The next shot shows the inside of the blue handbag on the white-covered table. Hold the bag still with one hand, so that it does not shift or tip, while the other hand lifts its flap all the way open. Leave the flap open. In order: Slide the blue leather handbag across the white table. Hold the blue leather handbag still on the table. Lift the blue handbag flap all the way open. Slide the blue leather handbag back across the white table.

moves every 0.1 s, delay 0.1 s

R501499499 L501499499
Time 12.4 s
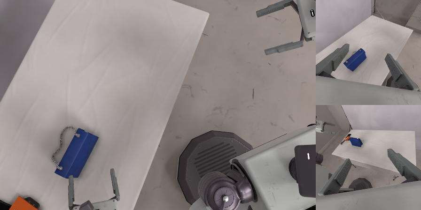C577 R567663339413548490487498599104e677668348 L448691243473553581596525516104e497694152

L498506497500498499500e506500497
L492517494500495499500e516503493
R502500499 L486530489501491498500
R502500499 L480540485501487496500
L476546484501485495500
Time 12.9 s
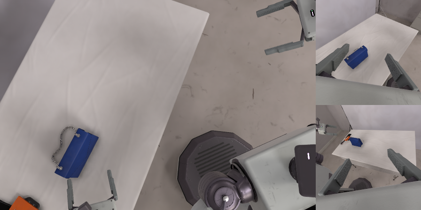C577 R567663339413548490487499599104e677668348 L444700240467553578594522525104e502696150

L475549483500485495500
L476550483500485496500
L476550482501484496500e510530503
L476550481501484496500e510531504
L476549482500484495500e506529506
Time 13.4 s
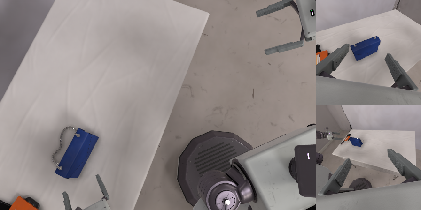C577 R567663339413548490487499599104e677668348 L431725232452555568586513549104e508710150

L476550482500484495500e505526507
L476550482500484495500e505526508
L477550481500484496500e505526509
L477549481500484496500e504526510
L477549481501484496500e502526512
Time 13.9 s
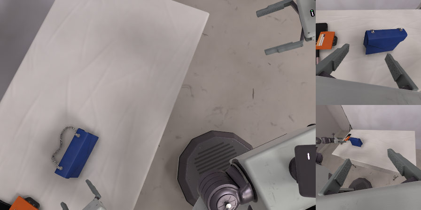C577 R567663339413548490487499599104e677668348 L418752223440559554571506571104e510724154

L477549481501485495500
L479545483500486496500e498510507
L482536485500488497500e496497500
L487527488500491498500e495491497
L491519491500493498500e494490497
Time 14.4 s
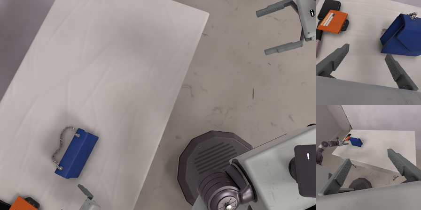C577 R567663339413548490487498599104e677667348 L408774215434563540553501585104e510732158

L496510494500496499500e496491497
L499504497500498500500
hold
hold
hold
hold
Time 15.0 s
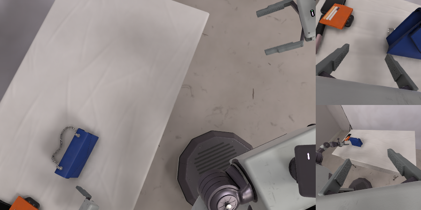C577 R567663339413548490487498599104e677668348 L406778213433564537548500588104e508729157

L501498499
L501497499
hold
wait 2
L485501509e480489504
L468503519e463488512
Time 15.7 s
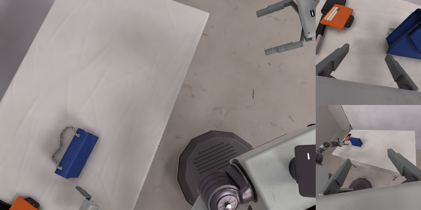C577 R567663339413548490487498599104e677668348 L406778213433564537548500588104e508729156

L459505524e456493521
L461505522e460499525
L465503521e466502526
L473501519e473505524
L485499516e483505517
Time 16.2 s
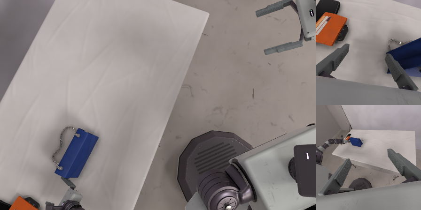C577 R567663339413548490487499599104e677668348 L387781224433564537548500588104e489726166

L495498513
L502498513500501500500
L504499516500503500500
L506499523500505500500
L508499530500507500500
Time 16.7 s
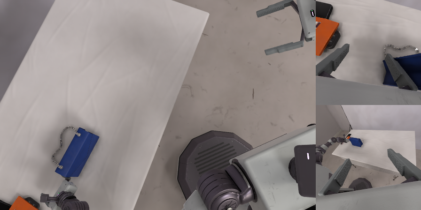C577 R567663339413548490487498599104e677668348 L384781232434564538550500587103e484727171

L511499539500508500500e490502512
L514499544500509500500e489503514
L517498547500510500500e489503514
L519498546500509500500
L521498545501509500500
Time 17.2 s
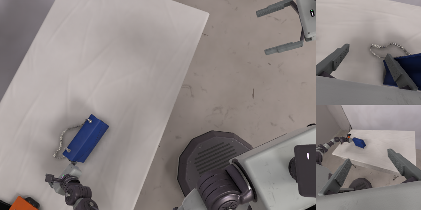C577 R567663339413548490487499599104e677668348 L389781252440565547561500579104e479727177

L522498543501508500500
L521498538501507500500e492503513
L520498533500506500500e498515515
L518499526500505500500e503522515
L514499519500504500500e505523514
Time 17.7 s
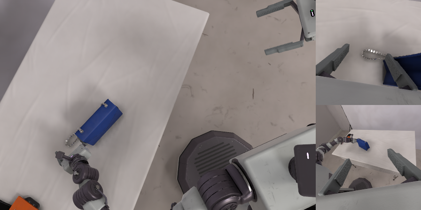C577 R567663339413548490487498599104e677667348 L398781273446564554571500570104e475729183

L509499512e504516510
L506498506e503510507
L503498502501501500500e501504503
Le500502502
hold
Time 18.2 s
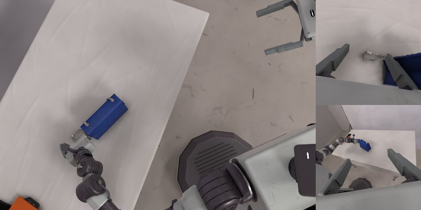C577 R567663339413548490487498599104e677667348 L402781279448564556574500568103e477737188

hold
L503499491
L506498481
L513497472e516500479
L521495469500500500460e522502475
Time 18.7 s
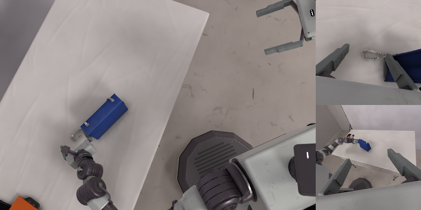C577 R567663339413548490487499599104e677668348 L403781275448564557574500567104e478736185

L527495468500500500460e526502473
L529494472500500500460e526501475
L527495477500500500460e524501479
L522495483500500500460e519500484
L517496488500500500460e514499489
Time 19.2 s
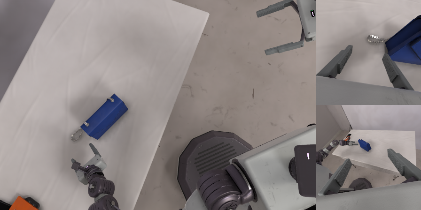C577 R567663339413548490487498599104e677668348 L416778261448564557574500567081e491737172

L512497491500500500460e509499493
L507499495500500500460
L502499498500500500460
L501499500500500500460
L501499500500500500464
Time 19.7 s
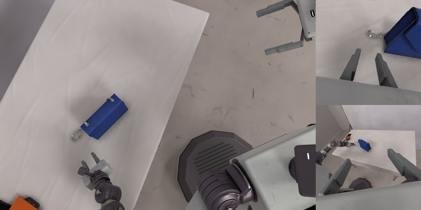C577 R567663339413548490487499599104e677668348 L421777257448564556574500568036e496737168

hold
hold
hold
hold
Le497493498
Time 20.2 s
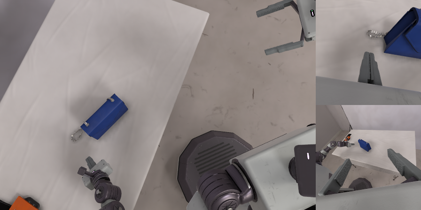C577 R567663339413548490487498599104e677668348 L421777257448564556574500568000e496737168

Le491479492
Le487468489
Le484463490
L500499499e484463492
Le483464496
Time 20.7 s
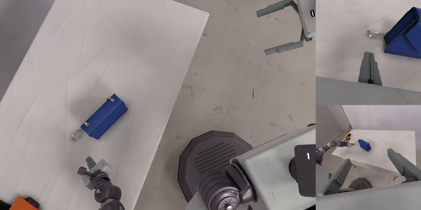C577 R567663339413548490487498599104e677667348 L421777257448565556574500568000e492726164

Le483464498
Le483465501
Le483466504
Le483468507
Le483469509
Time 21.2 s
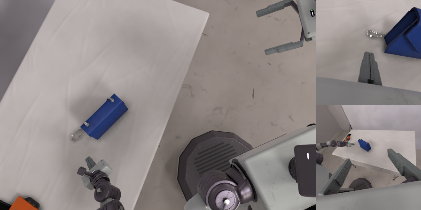C577 R567663339413548490487498599104e677668348 L420778257448564556574500568000e483707163

Le483471511
Le484473512
Le485476513
L501498500e485477514
Re501499499 Le486479515
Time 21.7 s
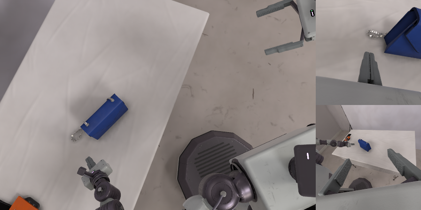C577 R567663339413548490487498599104e677668348 L420778257449564556574500567000e475693169

Le487481516
Le488483516
Le489485516
Le490487515
Le491488514
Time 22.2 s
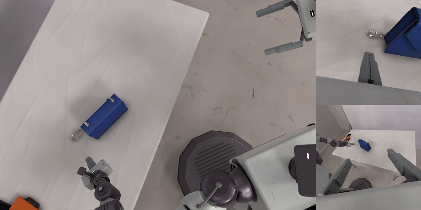C577 R567663339413548490487499599104e677667348 L420778257448564556574500567000e469683176

Le491490515
Le492491514
Le492491515
Le492493516
Le493493514
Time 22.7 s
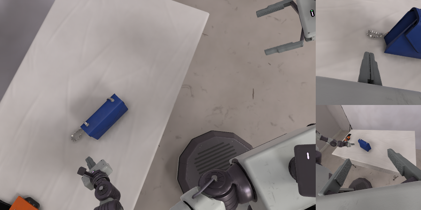C577 R567663339413548490487498599104e677667348 L420777257448564556574500568000e464678183

L501499500e494494512
Le494494513
Le493493516
Le493494517
hold
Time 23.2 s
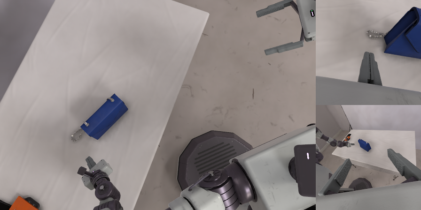C577 R567663339413548490487498599104e677667348 L421778257448564556574500568000e461674191

hold
hold
hold
R493508497500500501460 L504499502501500501500
R483519495499500502460 L507499504
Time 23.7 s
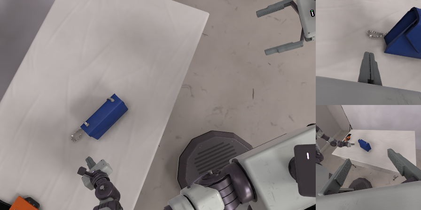C577 R567663339413548490487498599104e677667348 L420778257448564556574500568000e460673193

R473531493498500503460 L511499507503499502500
R467537491498500504460 L512499510504499504500
R464541490498499504460 L514500510504499504500
R462541489498499505460 L514499510504500504500
R463541490498500505462 L514498510504499504500
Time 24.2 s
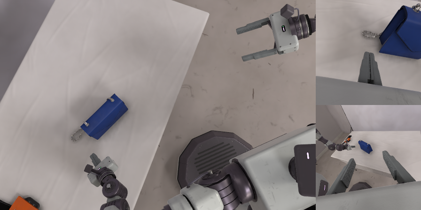C577 R553678335411544488487500599072e669676354 L425778261445559559573500568000e459678193

R464541490498500504500 L514499510504499504500
R464541490498500504500 L514499510504499504500
R463541490499500505500 L514499510504500504500
R463541490499500505500 L514499511504500504500
R463542490498500504500 L514498511504499504500
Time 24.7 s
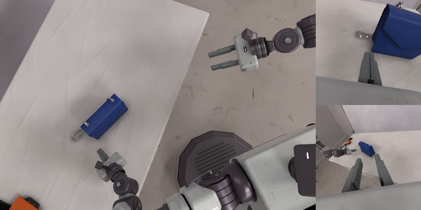C577 R533699330408537486486503599034e653694360 L432777267441552562572500569000e458688194

R463541490498500504500 L514498510504499504500
R463541491498500504500 L514499510504499504500
R463542491498500504500 L514499510505499504500
R463542491499500505500 L514499510505499504500
R462543490499500505500 L514498510504500504500
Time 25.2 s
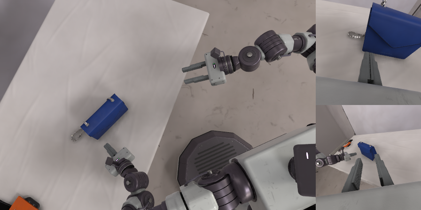C577 R513720325406530484485506599034e636718357 L438777272437543564571500570000e458702197

R463542490498500504500e473542478 L514498511504500504500
R465539491498500504500e475535478 L514498511504499504500e510532498
R466539491499500504500e475533477 L514499510504499504500e515534490
R465539491499500504500e474531475 L513499507504499504500e518533486
R464540491498501505500e472528473 L514498509504499504500e519533489
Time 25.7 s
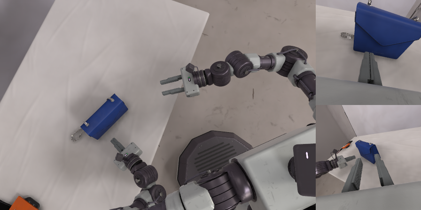C577 R494742320404523482483508598034e623739346 L445777278433535566570500571000e462718197

R463542491498501505500e470524472 L514498510504499504500e520533492
R464541491498500504500e468521472 L514498510504499504500e519531494
R468536492499500504500 L512498509504500504500e517526496
R473530493499500503500 L511499507503500503500e515521498
R481521496 L508498505502500502500e511514499
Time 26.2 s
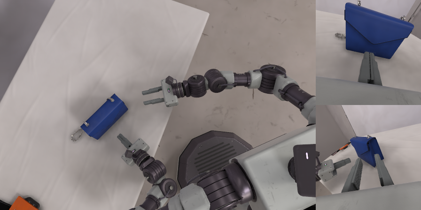C577 R475762315403515481482510598034e608751332 L451777283430526567569500572000e471733192

R487515497500500501500 L507498503502500502500e509511498
R494509498500500501500 Le506506498
hold
R501499500
L501499500
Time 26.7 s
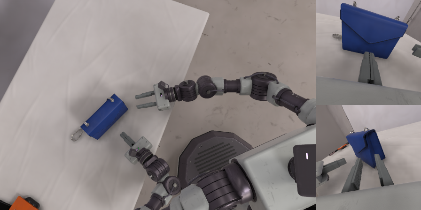C577 R469769314403513481482510598034e602752327 L453777284430523567569500572000e475738191

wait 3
R502498500
hold
R502498500
hold
hold
R490504497500500502497 L496502505
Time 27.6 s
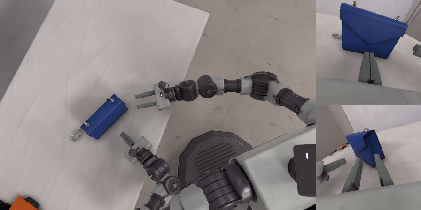C577 R469769314403513481482510598034e602752327 L453777284430523567569500572000e475738191

R478509496499500503500 L491504510501499501500e503506502
R471512495499500504500 L486507514502499502500e507510501
R473511496500501504500 L485508514e507510501
R479507496500501502500 L486507515501500501500
R485503496 L489506513501500501500
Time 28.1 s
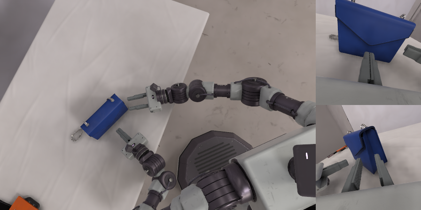C577 R458773312402508481482510598034e590751320 L448780290429520567568500573000e477742192

R491499498 L491504510501500501500
R495499499 L494503507
R498499499 L497501504
hold
hold
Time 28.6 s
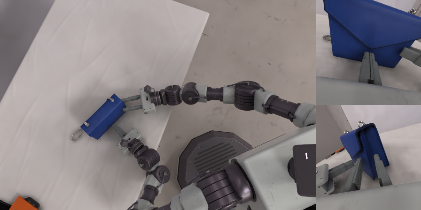C577 R453775311402508481482511598031e584749316 L443782295428518567568500573000e477744195

R502498499500500500469
hold
hold
R501499500
hold
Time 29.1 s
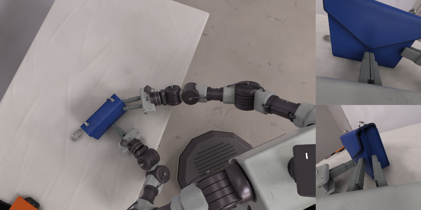C577 R453774311402508481482511598017e584749316 L443782295428519567568500573000e477743195

hold
hold
hold
hold
hold
L496497503500499501500
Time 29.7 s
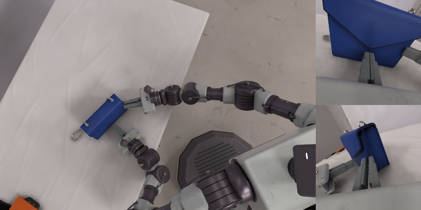C577 R453774311402508481482511598006e584749316 L443782295428519567568500573000e477743195

L492496507
L493495507
L497494503
L501494500
L502493498
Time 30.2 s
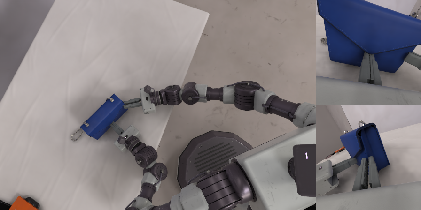C577 R453774311402508481482511598006e584749316 L440781297428518567568500574000e476743197

L503493498
L504492497
L505492497
L505491497
L505490496
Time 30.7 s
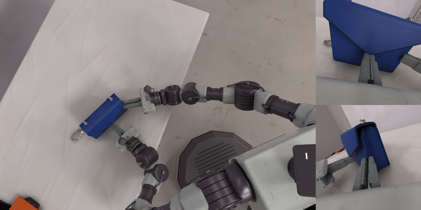C577 R453774311402508481482511598005e584749316 L441778296428518567568500574000e476742196

L505488496
L506484495
L506480495e499494494
L506476496e502495491
L505472497e503496490
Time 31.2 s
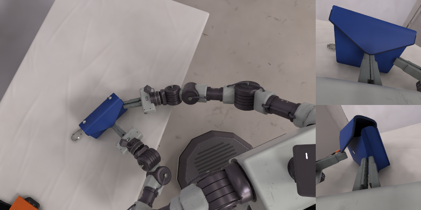C577 R453774311402508481482511598005e584749316 L444770294428518567568500574000e475739194

L502467499e500494493
L498465502
L494465506500500500500
L491467510499500499500
L488472514497500496500
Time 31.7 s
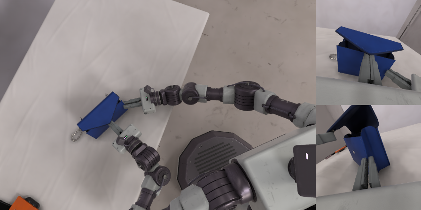C577 R453774311402508481482511598005e584749316 L442754295428519567568500573000e473735191

L485477516495500494500
L485483516494500493500
L487489515494501494500
L489492513494501494500
L490496511494500494500
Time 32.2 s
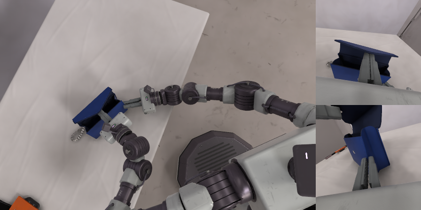C577 R453774311402508481482511598005e584749316 L434745303431532565568500573000e459711198

L491499508495500494500
L491501507495500494500
L489503507494500494500
L487506509493500493500e499525510
L490506507494500494500
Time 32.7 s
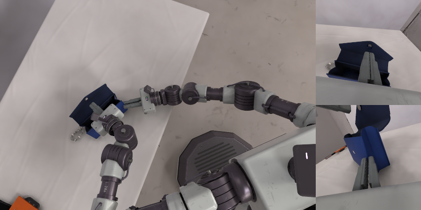C577 R453774311402508481482511598005e584749316 L428745309434543561568500573000e455695201

hold
L501501499
hold
hold
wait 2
L502499500
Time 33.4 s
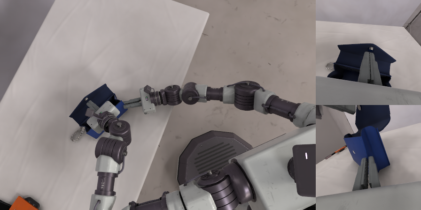C577 R453774311402508481482511598005e584749316 L426746310436548559568500573000e455701204

L503499500
hold
hold
R501499500500500500534
hold
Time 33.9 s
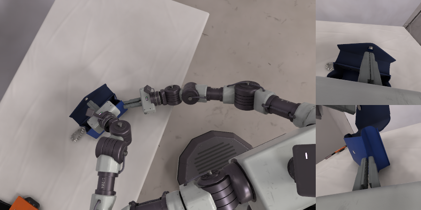C577 R453774311402508481482511598005e584749316 L426746310436549559568500573000e455701204

hold
hold
hold
hold
hold
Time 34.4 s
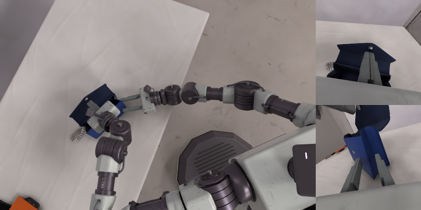C577 R453775311402508481482511598040e584749316 L426746310436548559568500573000e455701204

hold
R502499499
R506498500
R512498501 L501499499500500500540
R520497503 L507499494500500500540
R526495504500500499500 L515499487500500500540
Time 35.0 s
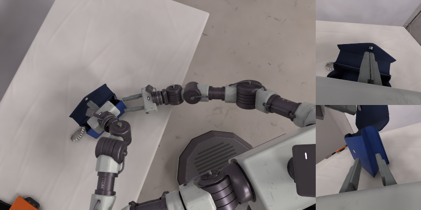C577 R456774312402508481482511598040e586750318 L426746310436549559568500573000e455701204

R535492506501500497500 L525498476500500500540
R544488508501499495500 L532498468500500500540
R542488509501499495500 L532499470500500500540
R530490507501499497500 L524502478500500500540
R520493505501499497500 L515504484500500500540
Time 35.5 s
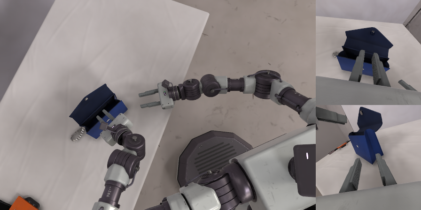C577 R474770316403515481483510598040e606752329 L440746298436549559568500573026e456682200

R517494505500499497500 L512505485500500500540
R519493505500499498500 L514504486500500500540e502519492
R518494504500499498500 L513503488501500501540e500529493
L507501493501500501540e500522496
L502501497500500501538e501511497
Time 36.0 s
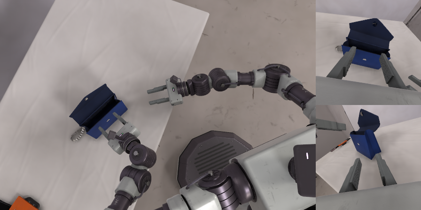C577 R483767318404519480482511598040e614750335 L446749291436549559568500573071e457685196

Le501504497
R501500499
L503499500
Le501504498
hold
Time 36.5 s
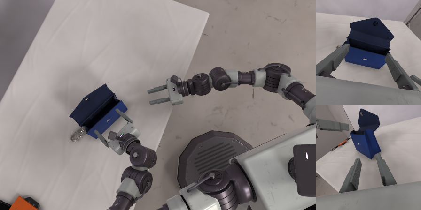C577 R483767318404519480482511598040e615750335 L445749291436549559568500573104e457688195

hold
Le502503496
hold
hold
Le501503497
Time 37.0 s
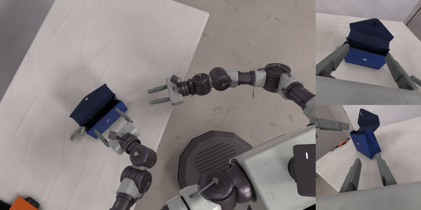C577 R483767318404519480482511598040e615750335 L445748291436549559568500573104e458690193

L502500499
Le502505496
hold
Le502504496
hold
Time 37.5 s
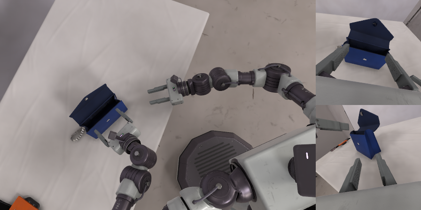C577 R483767318404519480482511598040e615750335 L445749291436549559568500573104e459691191

Le502505496
hold
Le502505497
hold
Le502506497
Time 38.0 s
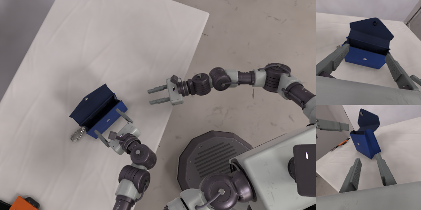C577 R483767318404519480482511598040e615750335 L445749291436549559568500573104e460693189

hold
Le502508497
hold
R508497502501500499540 L504499503e499507503
R522491507501500497540 L509500508e493505514
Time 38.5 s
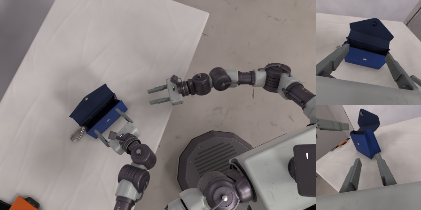C577 R483767318404519480482511598040e615750335 L446749291436549559568500573104e461696188

R535486512501500495540 L512498516e489504523
R542484514501499493540 L514497527500501501500e479485547
R543483515501499492540 L514497537501501502500e474469571
R544481516501499492536 L519501543501500502500e477469588
R546481517501499492500 L523498546e487484589
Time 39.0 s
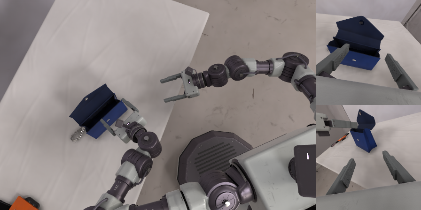C577 R501761325407530480483511598081e629743344 L451748304435547560569501573104e454692206

R548479517502498492500 L534504541499500500500e495504584
R548480517502498492500 L539505534498500499500e503519571
R543482515501498492500 L541514526497500497500e507531557
R536484513501499493500 L539527518496499495500e510541544
R526488509501499495500 L532540508495498493500e511544530
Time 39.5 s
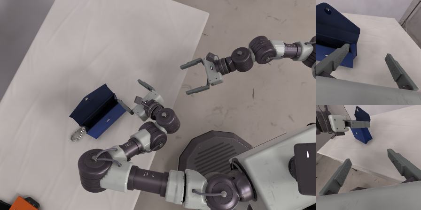C577 R523752334412543479482510598104e647728353 L468752322436550558568502573104e451694244

R518492506501499496500 L524546500495498492500
R511495502 L517545495495499493500
L512538494496499494500
L509529495496499496500
L506520496498500497500
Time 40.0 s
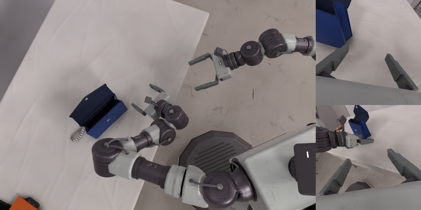C577 R530749337414547479482510598104e653721354 L478774323441562551565500576104e456711254

L504511497499500498500
hold
L502500498
hold
L501499499
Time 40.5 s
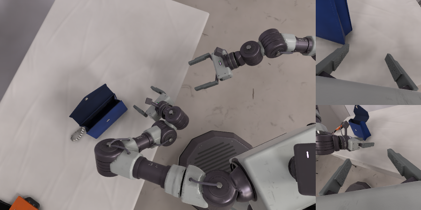C577 R530749337414547479482510598104e653721354 L479778322442565550565500576104e457715254

hold
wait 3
L501500498
hold
hold
L488501511
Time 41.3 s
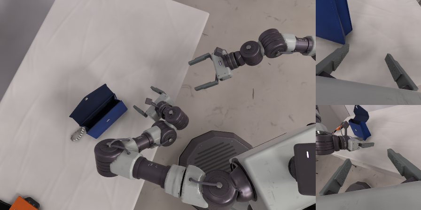C577 R530749337414547479482510598104e653721354 L479778322442565550565500576104e457715254

L476503522
L473504521500500501500
L479503517
L484501515
L486501514
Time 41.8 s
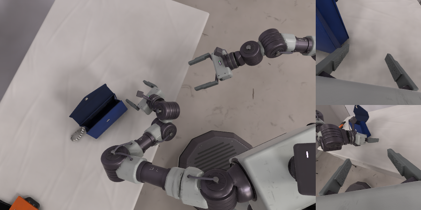C577 R530749337414547479482510598104e653721354 L469780330443565550566500576104e462731249

R501499500 L486501512501500501500
L485501509
L485501505
L485501505
L486501503
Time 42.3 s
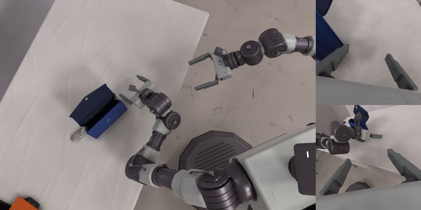C577 R530749337414547479482510598104e653721354 L462781336443565550566500575104e482757243

L488500500
L488499496500499501500e507505494
L487499493500497501500e496498494
L482498490501495501500e491495492
L475499486501493500500e491495490
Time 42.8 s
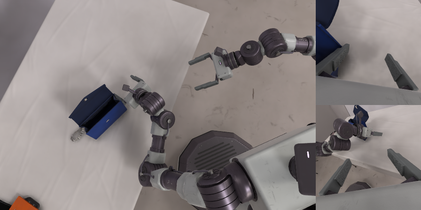C577 R530749337414547479482510598104e653721354 L455781336441564549564501577104e491764239

L468499480500491500500e491495487
L463499474500490500500e491495484
L460499469500489500500e493495481
L461499467500490500500e496497481
L463498465500491500500e503501483
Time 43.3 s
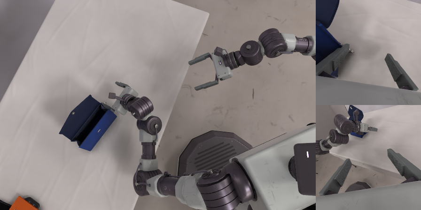C577 R530749337414547479482510598104e653721354 L438781325434564539552500586104e486762231

R501500499 L465498463500491501500
L470498465500493501500
L474499467500494501500
L480499472500495500500
L485499479500496500500
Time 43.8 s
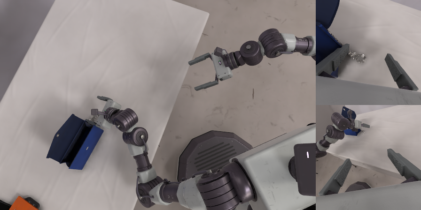C577 R530749337414547479482510598104e653721354 L422781308429564530539500592103e490764223

L491499486
L495499491
L498499494500499500500
hold
hold
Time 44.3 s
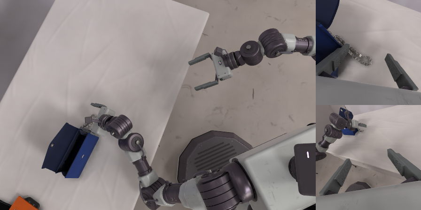C577 R530749337414547479482510598104e653721354 L417781301428564528536500593103e494766221

hold
hold
hold
Le491494495
Le485490491
L500498499e483488490
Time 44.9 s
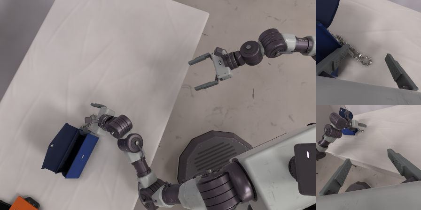C577 R530749337414547479482510598104e653721354 L417781301428564527536500593104e492765220

Le485488492
Le485487493
Le485486494
Le484486495
Le484486496
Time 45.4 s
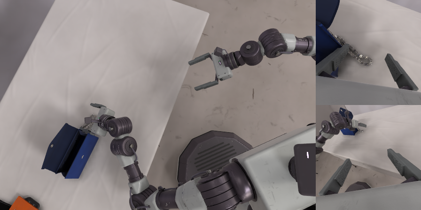C577 R530749337414547479482510598104e653721354 L416781300428564527535500594104e484758215

Le484485498
Le483484499
Le483482500
Le483482501
Le483480502
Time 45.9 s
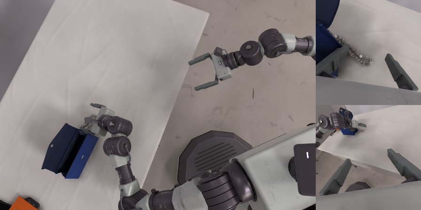C577 R530749337414547479482510598104e653721354 L416781300428564527535500594104e475750212

L501499500e482479503
Le482478504
Le482477505
Le483476506
Le484475507
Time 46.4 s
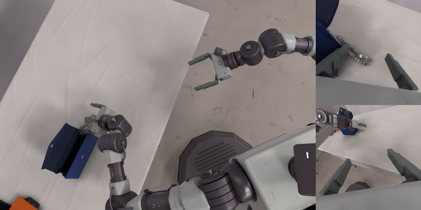C577 R530749337414547479482510598104e653721354 L416781301428564527535500593104e466738212

Le485475508
Le486477508
Le488478509
Le489479509
Le491480509
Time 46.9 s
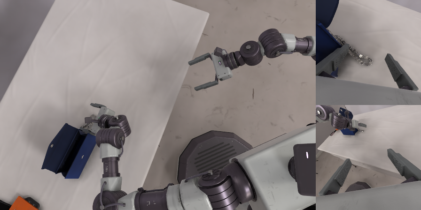C577 R530749337414547479482510598104e653721354 L416781301428564527535500594104e459725215

Le492482509
Le493483509
Le494484509
L502499501e495488509
L504499504e498496510
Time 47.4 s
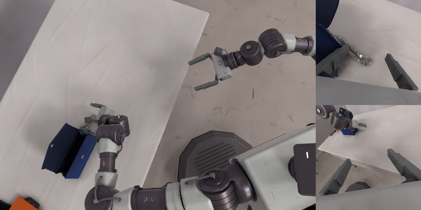C577 R530749337414547479482510598104e653721354 L416781301428564527536500593104e454715219

L507497509
L511491514
L513486516
L513484514499500498500
L511485510498500497500
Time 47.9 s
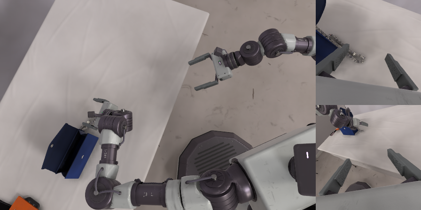C577 R530749337414547479482510598104e653721354 L421778306429564527536500593104e454716226

L511486508498500496500e499495526
L511486509499500496500e496482526
L511485509499500496500e494466527
L512484508498500495500e494455527
L513481506497500494500e496451526
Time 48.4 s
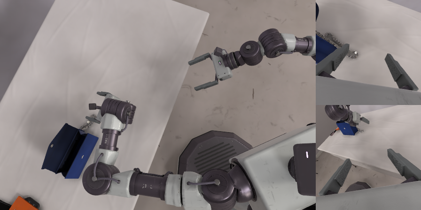C577 R530749337414547479482510598104e653721354 L426771311433570526536500593104e453710238

L513479506496499493500e499455525
L514479506496499492500e501462521
Re500500500 L515478507496500492500e503463518
L517477508496500491500e505464518
L516476508496500491500e506467516
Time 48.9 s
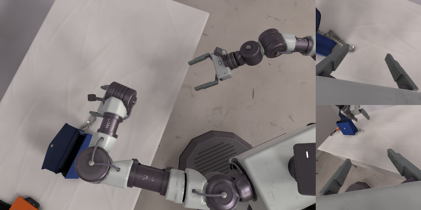C577 R530749337414547479482510598104e653721354 L432761315443579522536500593104e452688248

L513481507497500493500e505476511
L509488504498500495500
hold
hold
L501499500
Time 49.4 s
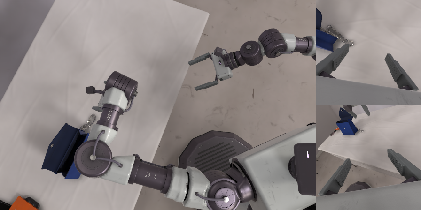C577 R530749337414547479482510598104e653721354 L436755318450585519536500593104e453678252

hold
hold
hold
hold
hold
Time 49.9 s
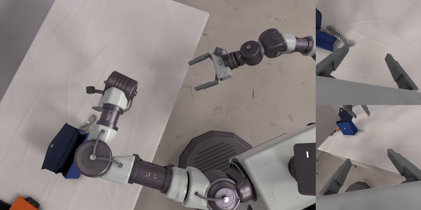C577 R530749337414547479482510598104e653721354 L436755318451585519536500593104e453678252

hold
hold
hold
hold
hold
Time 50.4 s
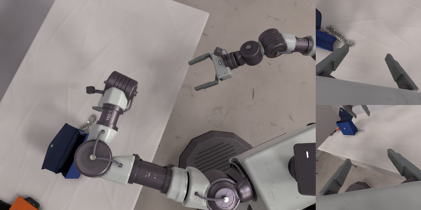C577 R530749337414547479482510598104e653721354 L436755318451585519536500593104e453678252

done
